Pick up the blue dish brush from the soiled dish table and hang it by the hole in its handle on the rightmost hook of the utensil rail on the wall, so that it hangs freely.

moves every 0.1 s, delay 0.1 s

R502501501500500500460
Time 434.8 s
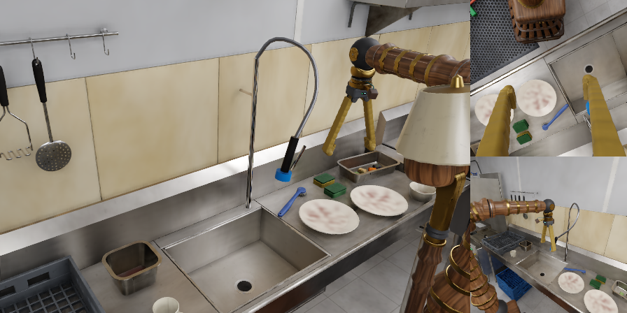C526 R600651569500600501405500469140

R502506505499501500460
R504511508498502500460
R505519514496504501500
R506526520495506501460
R506533526493508502460
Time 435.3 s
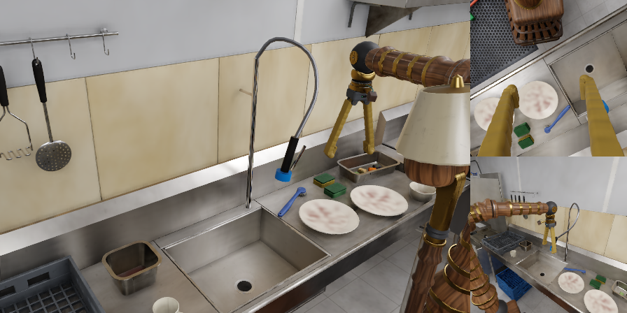C526 R602656573499600497404498474124

R505538531492510503460
R502540535492512503460
R499540537492512503460
R496538538492511503460
R493537540493511502465
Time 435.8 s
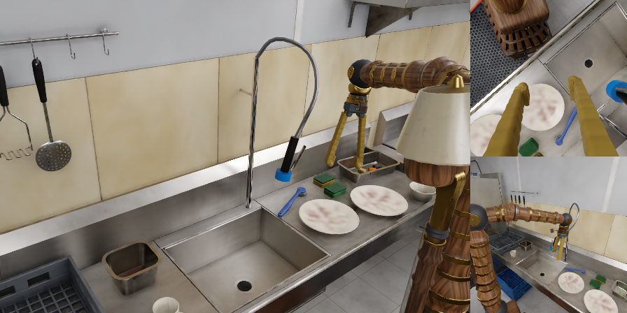C526 R603675589490598483401489494079

R490536540493511502500
R488536539493511502500
R488536539493511503500
R489536539493511503500
R490537538493511504500
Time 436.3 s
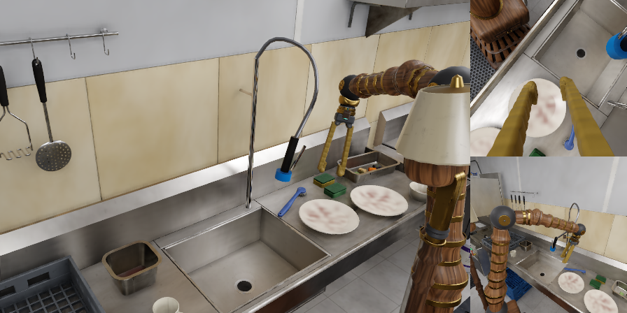C526 R598694610482594472402485516048

R490537538493511504500
R490537538493512504500
R489536538493511504500
R486535539493510503500
R483533539493510501500
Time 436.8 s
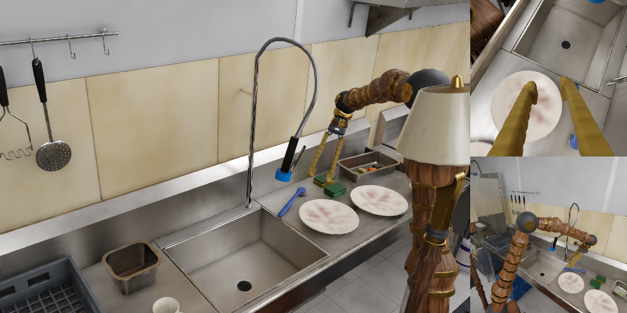C526 R591714631468587463409483539048

R479532537493509499500
R475530536494508497500
R471531533495506496500
R469532527495505495500
R471532519496504495500
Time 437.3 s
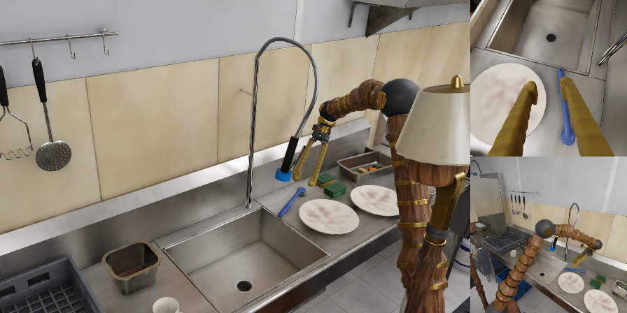C526 R580728648468585458414493551048

R476530512497503496500
R484525506499502498500
R491520500
R496511498500501500500
R499506500
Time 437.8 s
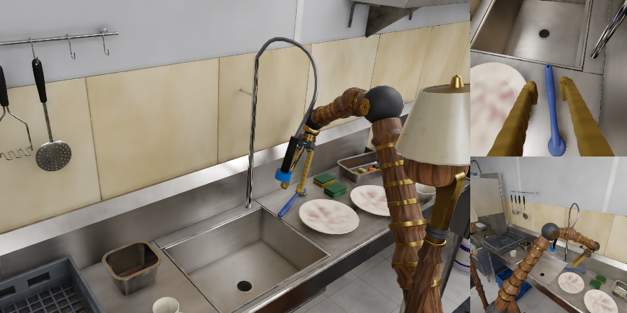C526 R570740652471584455416500554048

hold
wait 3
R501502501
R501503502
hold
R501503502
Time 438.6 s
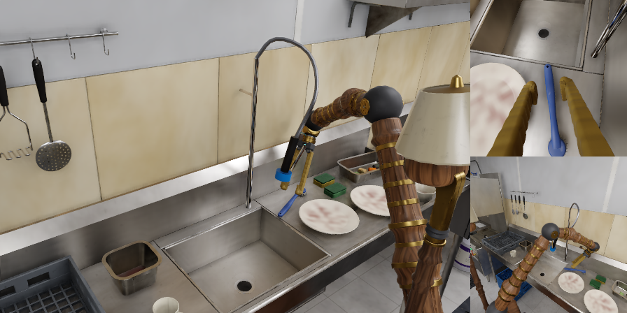C526 R570741652471584455416500554048

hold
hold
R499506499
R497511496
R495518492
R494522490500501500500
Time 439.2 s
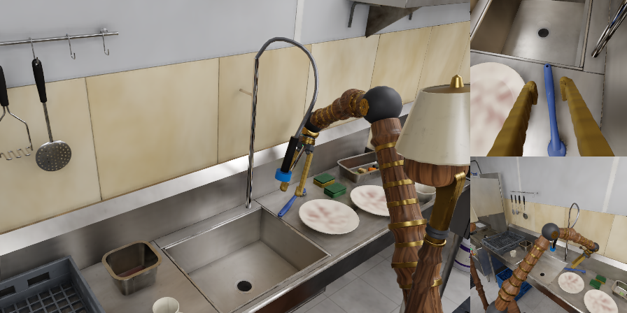C526 R569744651471584455416500554048

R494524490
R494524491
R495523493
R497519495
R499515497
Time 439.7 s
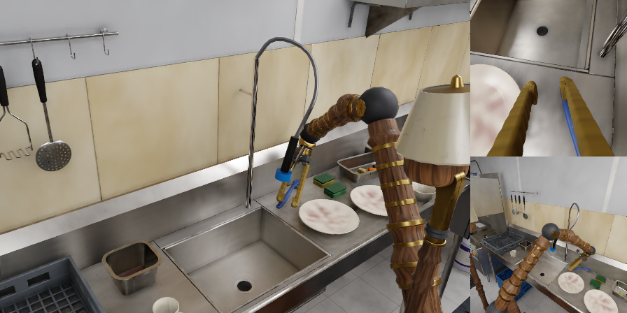C526 R566755646470584455417500555048

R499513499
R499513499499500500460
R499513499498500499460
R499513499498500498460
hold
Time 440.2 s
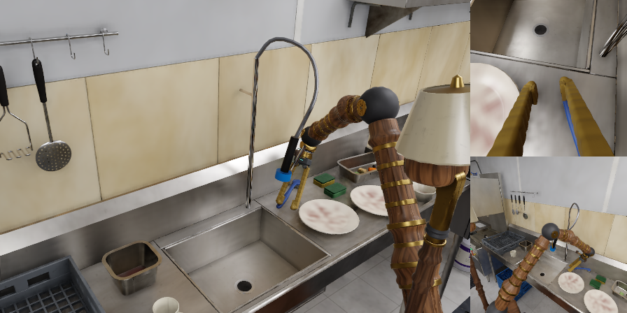C526 R565757645468584457417497556048

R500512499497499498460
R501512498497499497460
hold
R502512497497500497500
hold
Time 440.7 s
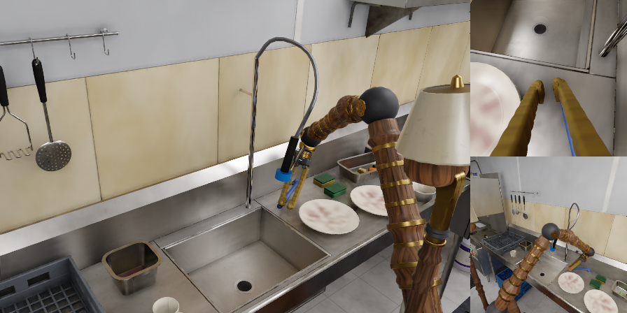C526 R565757645469585457417497555012

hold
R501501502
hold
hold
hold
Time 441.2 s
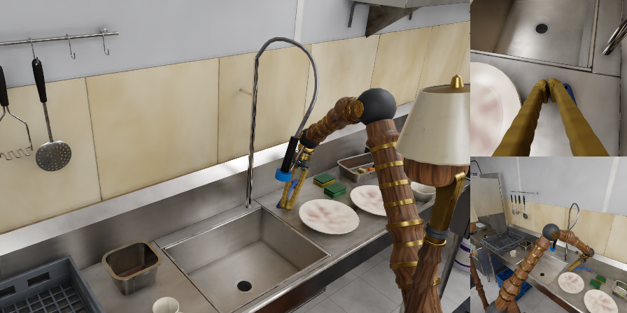C526 R565760645470584455417500555000

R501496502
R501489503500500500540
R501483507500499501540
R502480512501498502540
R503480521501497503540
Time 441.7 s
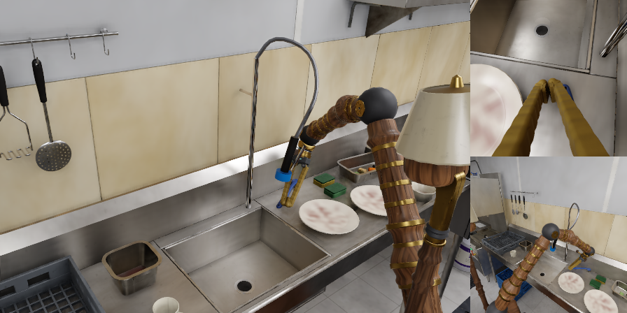C526 R565755646470584455416499555000

R504481529502496504540
R505486533502496504540
R505491535502496504540
R505497532501497504533
R504501527501498503500
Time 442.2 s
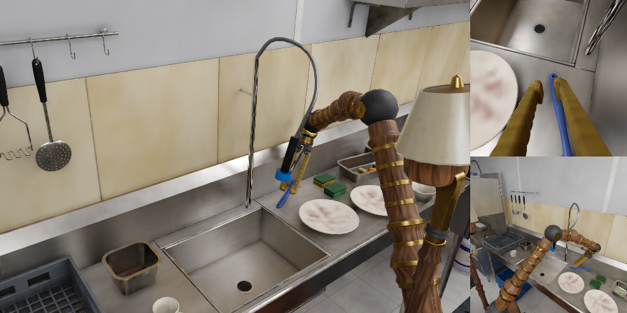C526 R568745660468584457413492549028

R503502521
R502503514
R502502508
hold
hold
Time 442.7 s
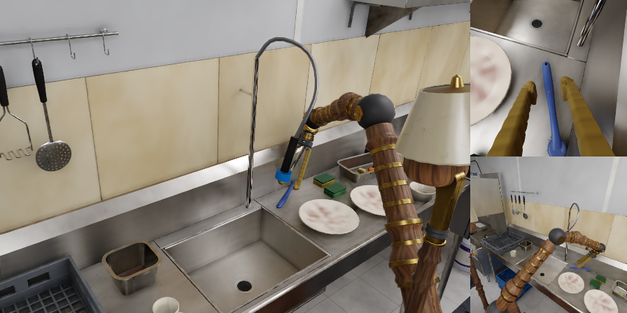C526 R569745670467584457412490547052

R500502501500499500500
hold
hold
R499506498
R497512494
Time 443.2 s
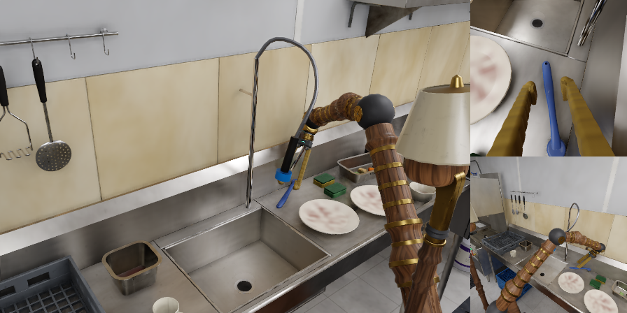C526 R569745670467584456412490546052

R495518491
R494521490
R494522492
R495521495
R497517498
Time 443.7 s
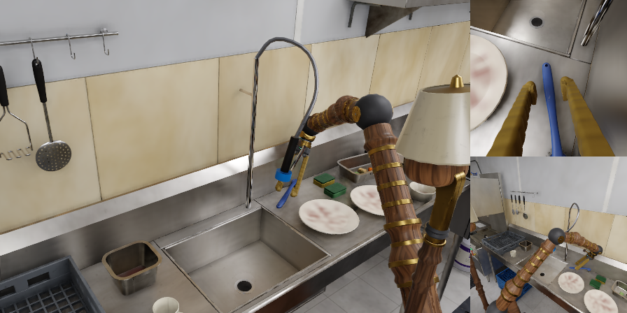C526 R566753665467584456412490546052

R499513499
R500508500
hold
hold
R501502502500500500460
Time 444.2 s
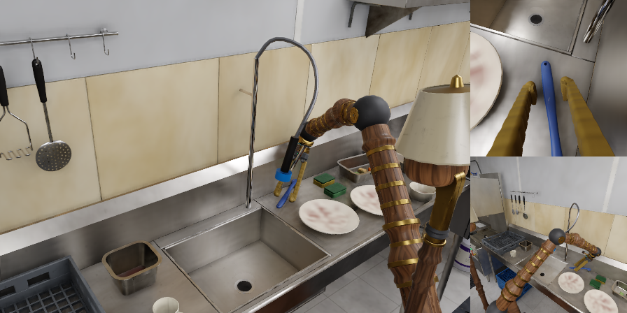C526 R565758664467584456412490546052

R501502502500500500460
R501502501500500500460
hold
R500501501500500500460
R500501501500500500462
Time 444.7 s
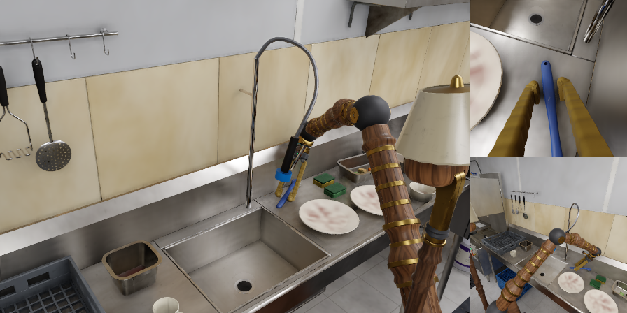C526 R565759664467584457412490546034

hold
hold
R501502501
hold
hold
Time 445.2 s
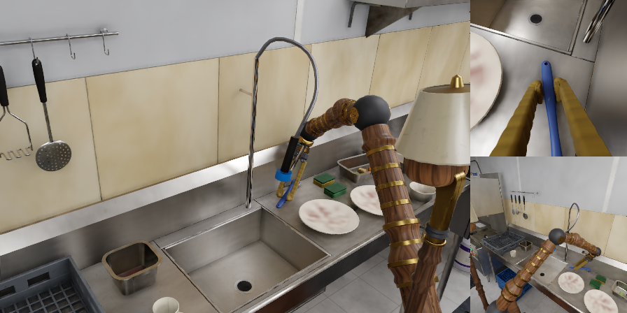C526 R565758664467584457412490546023

hold
R501497501
R503491500500500501500
R507485497500498501500
R511482493500496502500
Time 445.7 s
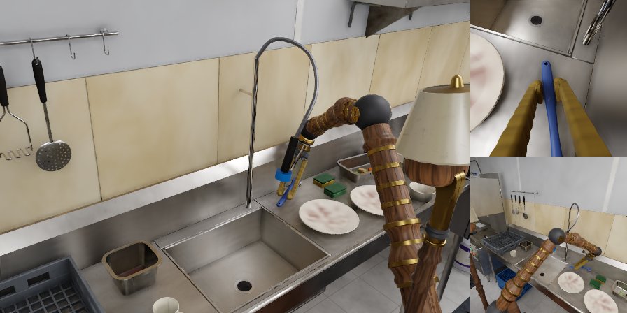C526 R566755664467584457412489546023

R515480488501494502500
R519480485501493503500
R519484484501492502500
R516489486501493502500
R512493490501495501500
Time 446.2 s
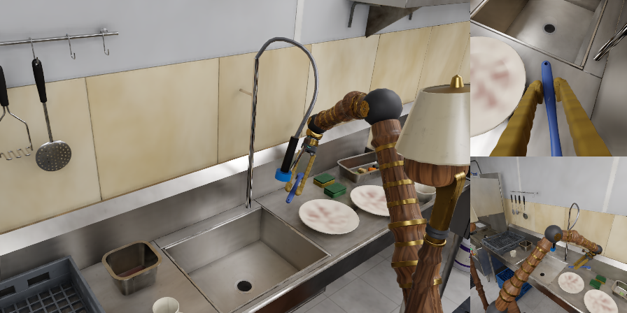C526 R574745656468583455408484535023

R509496493500496501500
R505498497
hold
hold
hold
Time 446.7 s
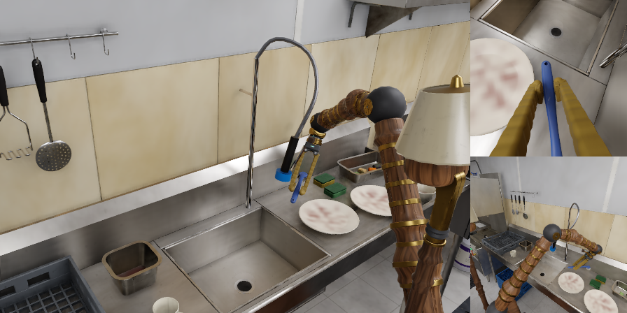C526 R576743653469583454407482531023

R504499497501498501500
R509496491501496502500
R515491485501494502500
R520489479501491503500
R525485472502488504500
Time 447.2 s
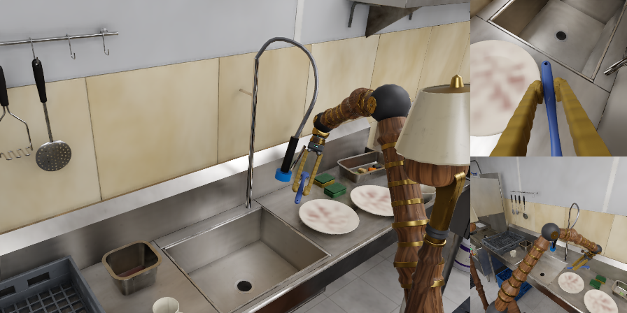C526 R581740648470583453405479524023

R529484465503486504500
R530482461503484504500
R530482458502482504500
R528482456502482504500
R527482456502482504500
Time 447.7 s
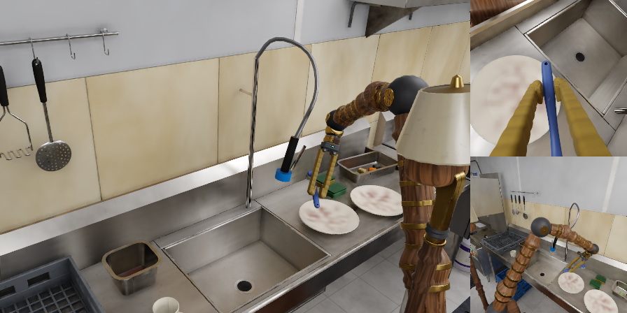C526 R595731627475584451405470496023

R525482455502481503500
R524481455502480503500
R522480455502480502500
R521480456502481501500
R518480458502481501500
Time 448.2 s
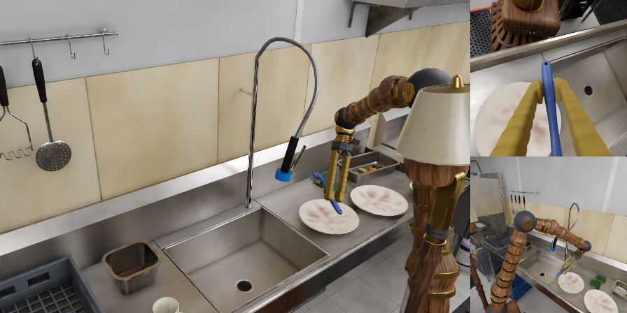C526 R606720602487585450414465463023

R517479460502480501500
R515479463502480500500
R513480465502481500500
R510480467502481500500
R508480470502481500500
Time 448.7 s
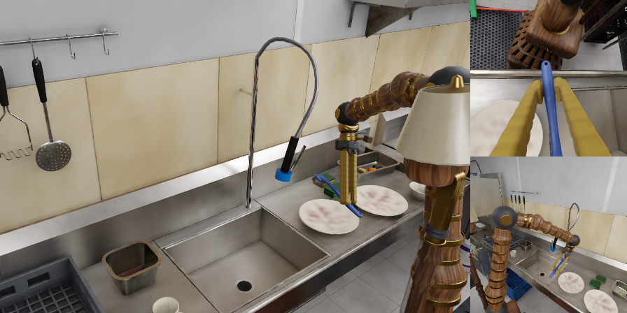C526 R613709580504588453432467434023

R505479473502481499500
R503479476502481499500
R500478479502481500500
R496478482502482500500
R491478485502482500500
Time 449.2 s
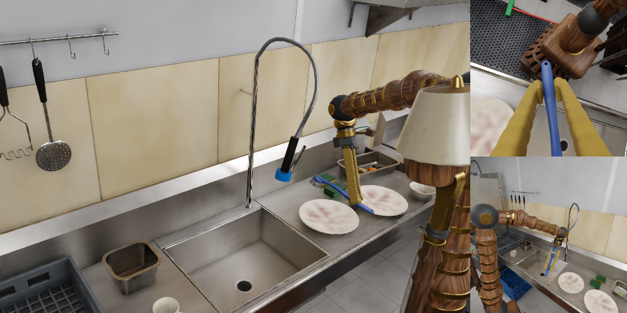C526 R614696566520590462460472413023

R487477488502481501500
R483476490502481501500
R479475492502482502500
R475475493501482502500
R472475494501482502500
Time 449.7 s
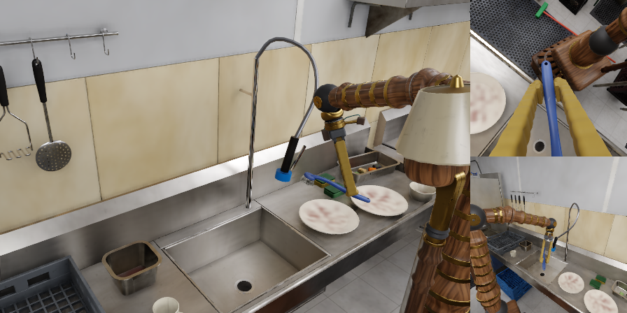C526 R604683560532592476493477403023

R469473496501482502500
R466472498501482503500
R464472499501482503500
R461472499501482503500
R459472500501481503500
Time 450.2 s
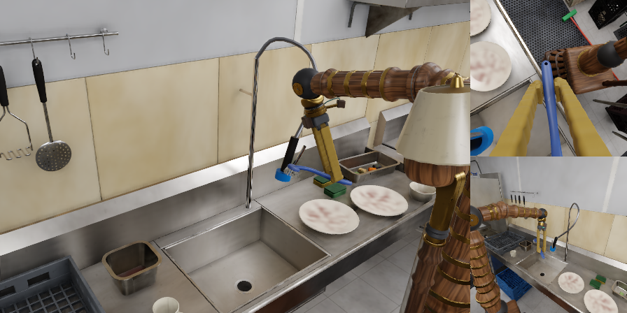C526 R586667557536593491527481406023

R457471502501481503500
R456471503501482503500
R456471504502482503500
R456470506502482503500
R455470507502482503500
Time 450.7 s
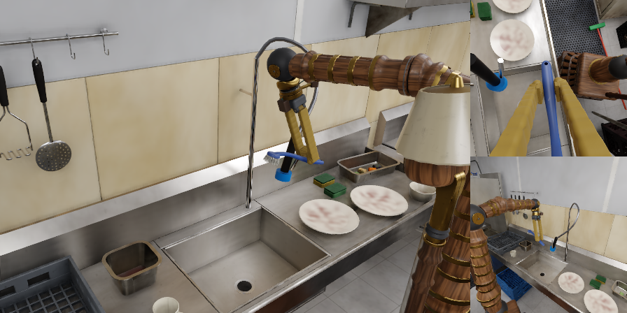C526 R563651558533594507558486420023

R454471509503482503500
R455472509503482503500
R455472510503483503500
R455472511504483502500
R454472511504482502500
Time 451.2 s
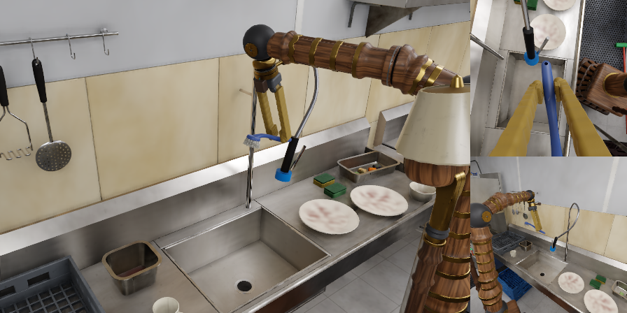C526 R538634563525594522581492442023

R454473510504482502500
R455472510505483502500
R454472510505483502500
R454472509506483502500
R453473508506482502500
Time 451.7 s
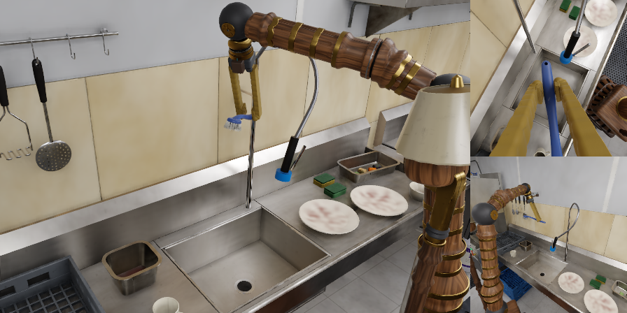C526 R513618568514592536595497470023

R454473507506482502500
R454473506506482502500
R454472505507482502500
R454471503507482502500
R455472502508482502500
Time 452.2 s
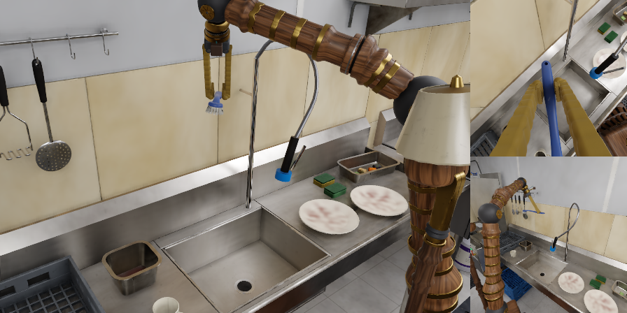C526 R487603570499587549600500503023

R456472500508482502500
R457473500509483502500
R458473498509483502500
R458474497510483502500
R460473496511483502500
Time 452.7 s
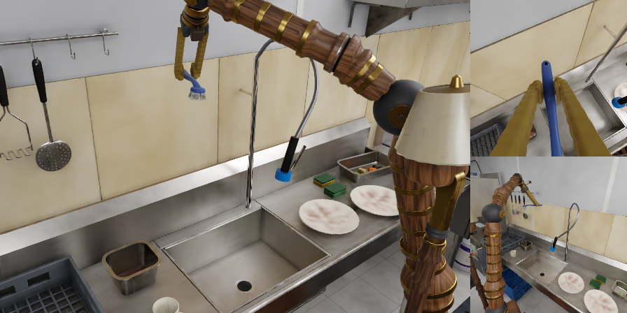C526 R463587569481579558594498533023

R463474494511484502500
R466476494510485502500
R471480495509487502500
R477484496507490502500
R485489497505493502500
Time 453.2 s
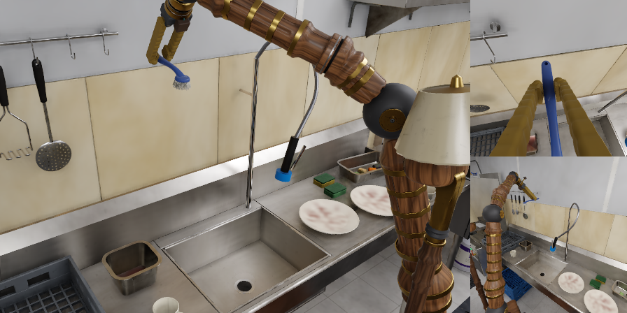C526 R444574566465568564583491555023

R491493499504495501500
R497497501
R500499502
R501501502
hold
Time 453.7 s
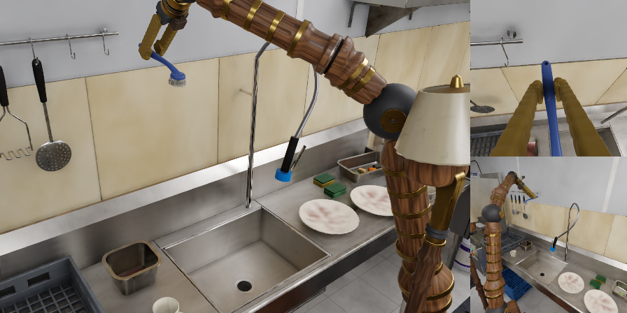C526 R440571565460564565580489560023

hold
hold
R502501504
hold
R502500504
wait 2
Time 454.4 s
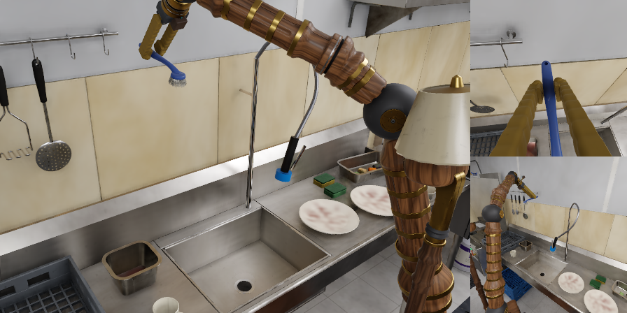C526 R440571565460564565580489560023

hold
R498501499
R495500496
R492499494
R490498492
R487498489
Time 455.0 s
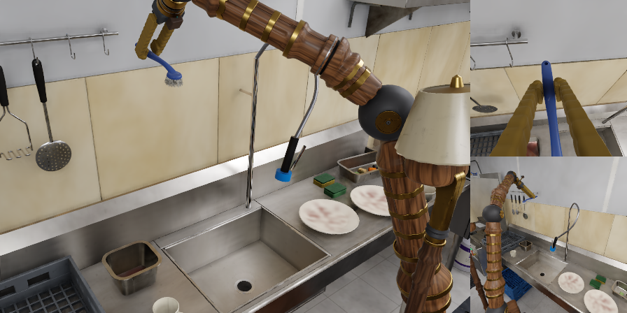C526 R437570562460564565580489559023

R485498487
R485497486
R486498488
R488499491
R491498493
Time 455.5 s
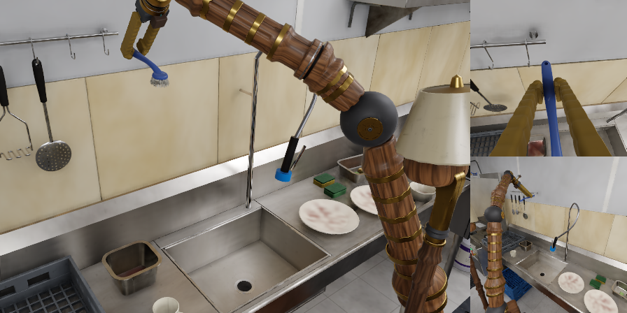C526 R429568555460564565580489559023

R494500496
R497500498
R499500500
R500500501499499500500
hold
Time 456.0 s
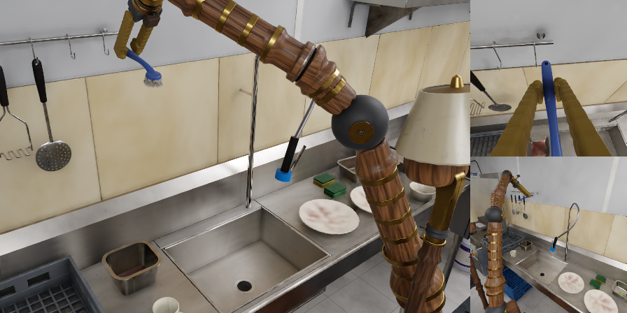C526 R426568552460564565580489560023

R502501503
hold
R500501503
R497501503
R495502503
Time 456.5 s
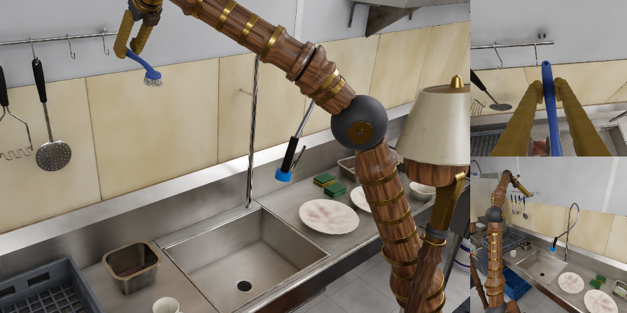C526 R425568552460565565579489560023

R496502503
R496501503
R496501503
R496502503
R497501503
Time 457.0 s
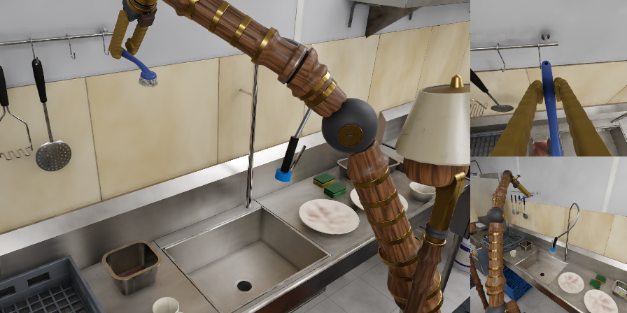C526 R422568552460565565579489560023

R496501503
R496502503
R496502503500501500500
R497502502
R497503503
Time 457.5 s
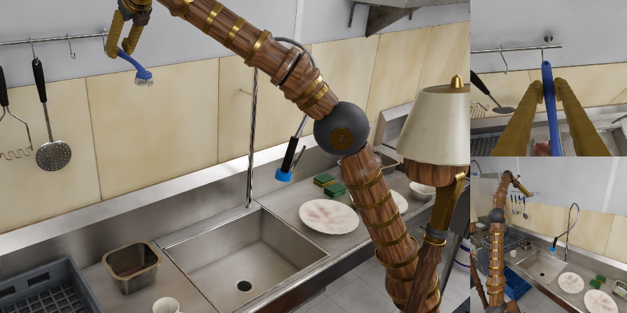C526 R419568553460565565580489560023

R499503503
R499504503
R500504502
R501504502
R502503502
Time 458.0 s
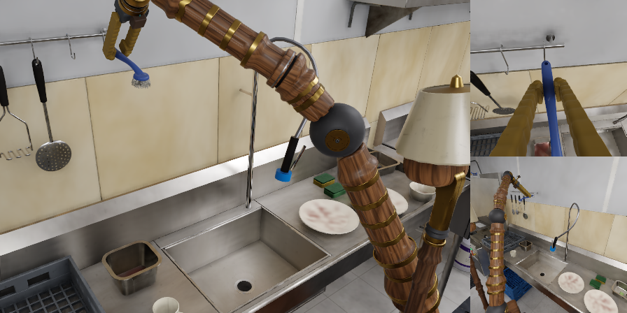C526 R418569553460565565580489559023

R502504502
R501505503
R501505503
R501506503
R502506503
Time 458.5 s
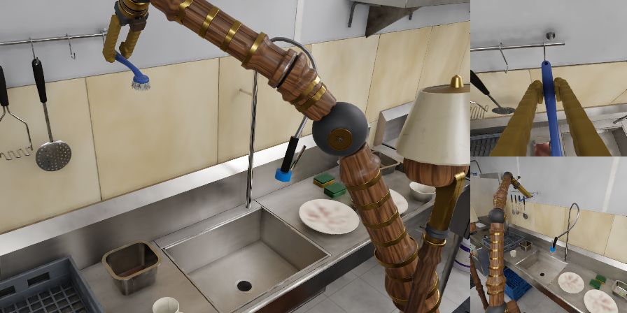C526 R417571553460565565580489559023

R502506503
R502506502
R501505502
hold
hold
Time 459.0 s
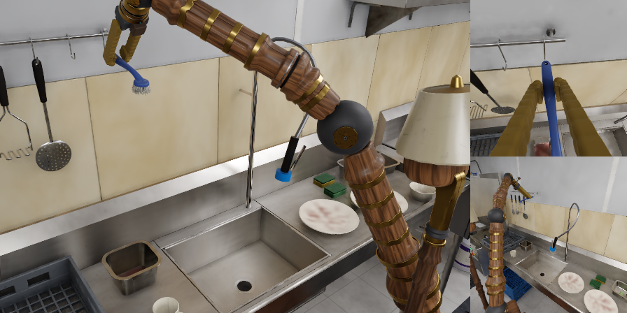C526 R417574553460565565580489559023

hold
R502503503501500501500
R501504503502500502500
R501504502503501503500
R500505502503502504500
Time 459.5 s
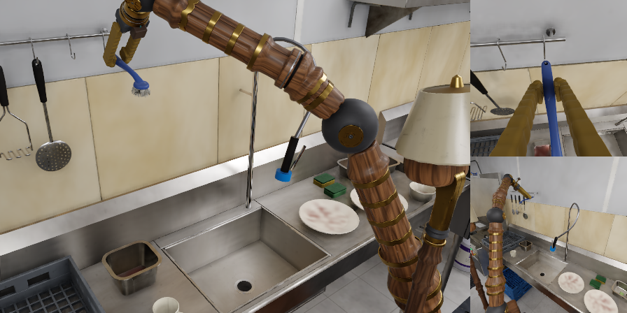C526 R417575553459563567580489559023

R499505501504504506500
R498506501504505506500
R497507501505507507500
R497505500505509508500
R496505500504510508500
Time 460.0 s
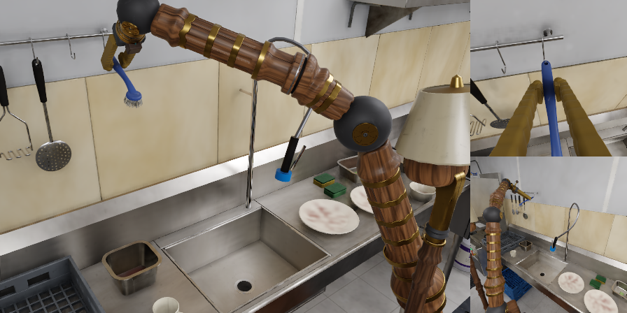C526 R415577553460552576586494550023

R495506501504510508500
R495506501504511509500
R495505501504511509500
R494506502504510509500
R494505502505509510500
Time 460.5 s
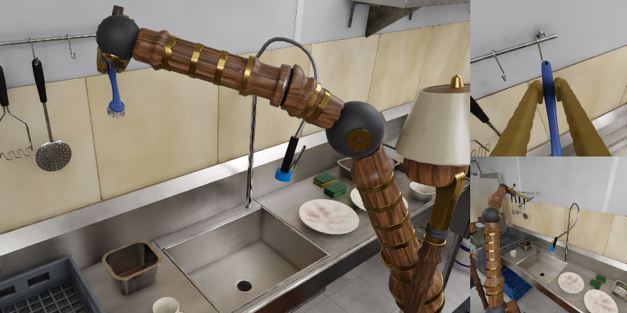C526 R412580552468540586594505533023

R495505502506507511500
R496506504507506511500
R497507505509503510500
R498507506510501509500
R499507506511499508500
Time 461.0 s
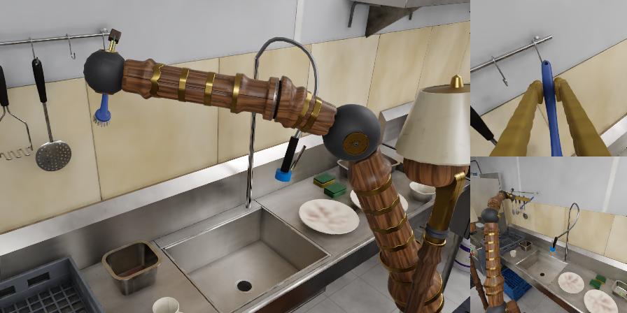C526 R409583553472521593595519525023

R500507507511497507500
R500507507512497506500
R500507508512497506500
R500507508513497505500
R502505508513496503500
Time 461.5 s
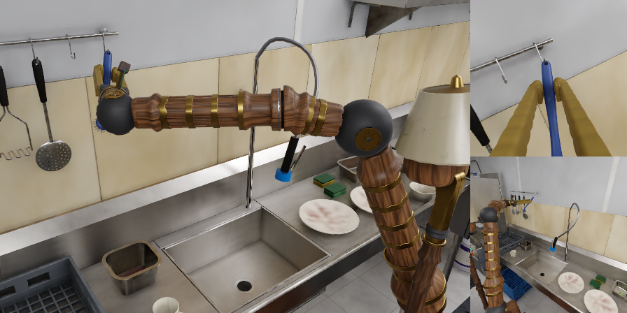C526 R408586556466496594591523534023

R501505509513496502500
R501505510513496502500
R501506509514497503500
R501505509514497502500
R500505510514497501500
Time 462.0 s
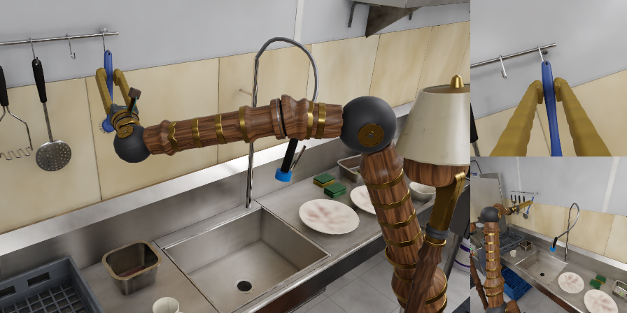C526 R408588559460471587588516546023

R501505511513498501500
R501504511513498501500
R500504510513498502500
R500503509512499502500
R499503509511499502500
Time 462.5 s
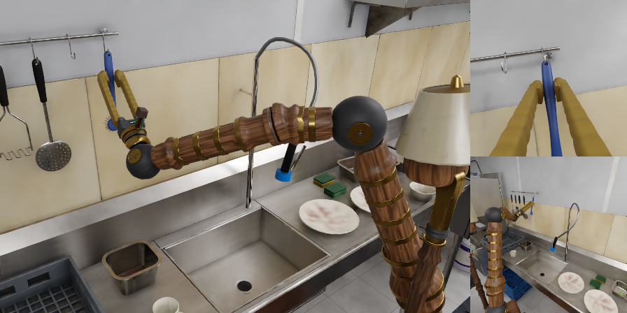C526 R408591564457451576585505552023

R499502508509499501500
R500502507507500501500
R500501506505500502500
R500502505503500502500
hold
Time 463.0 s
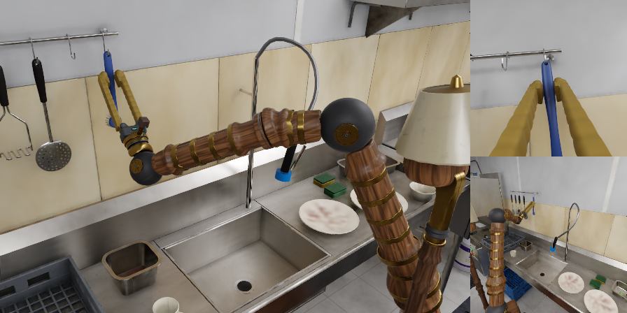C526 R407591566457440568585500553023

hold
hold
R501501502500500500537
hold
hold
hold
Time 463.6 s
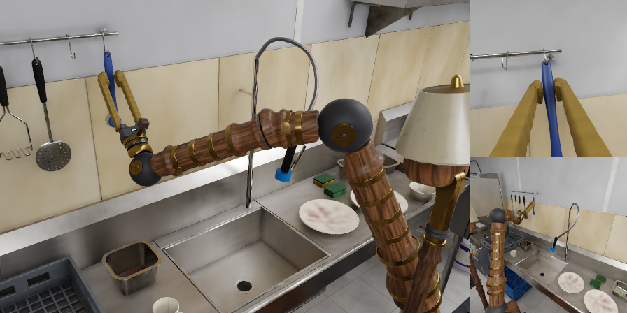C526 R407591566457440567585499553027

hold
hold
hold
hold
R503501500500500500530
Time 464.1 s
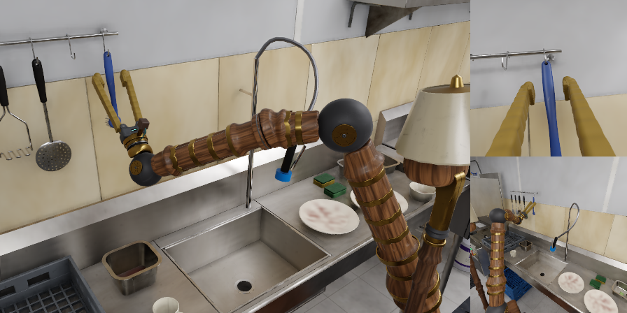C526 R407591566457440567585499553060

R506504496
R510507491
R514510487
R518512482
R521513479
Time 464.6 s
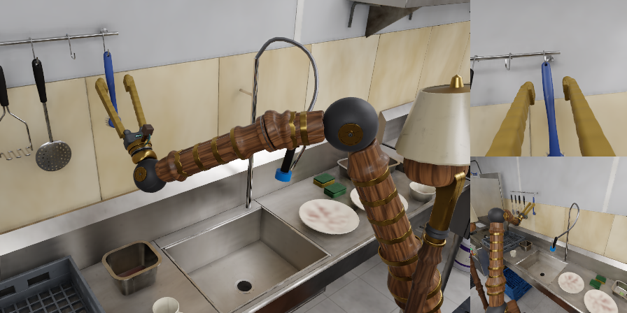C526 R411594561457440567585499553060

R521513479
R518513481
R514511485
R511507491
R507504496
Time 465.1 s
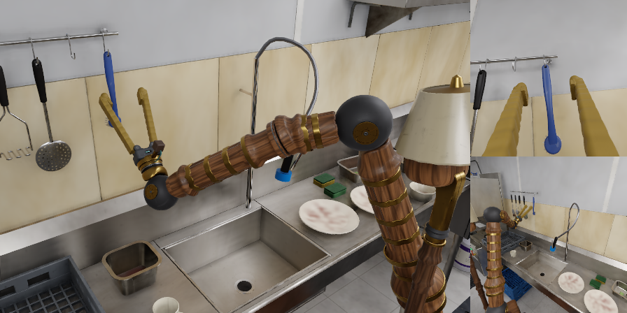C526 R420601550457440567585499553090

R504502499
hold
hold
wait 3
R500501502
hold
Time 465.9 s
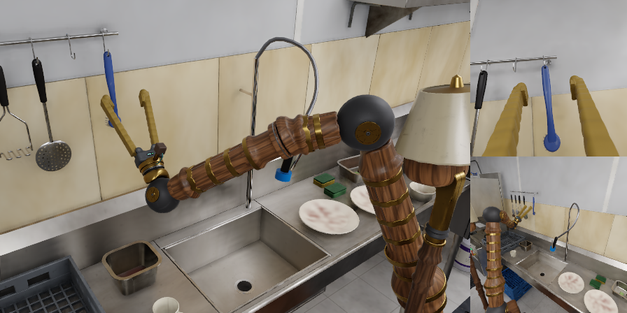C526 R421601549457440567585499553090

hold
hold
hold
hold
hold
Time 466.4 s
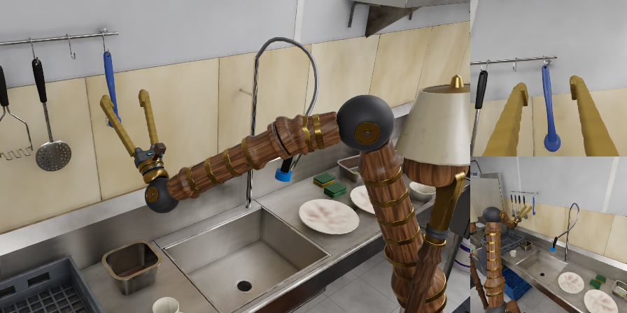C526 R421601549457440567585499553090

hold
hold
hold
hold
hold
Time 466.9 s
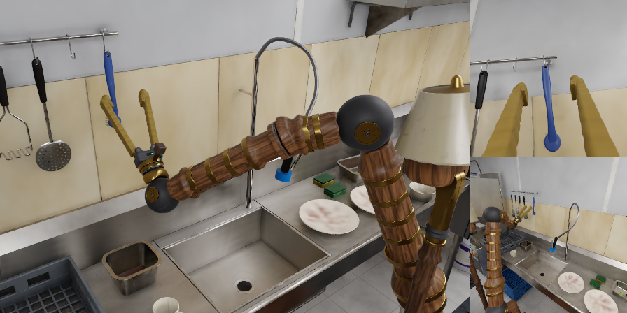C526 R421601549457440567585499553090

done
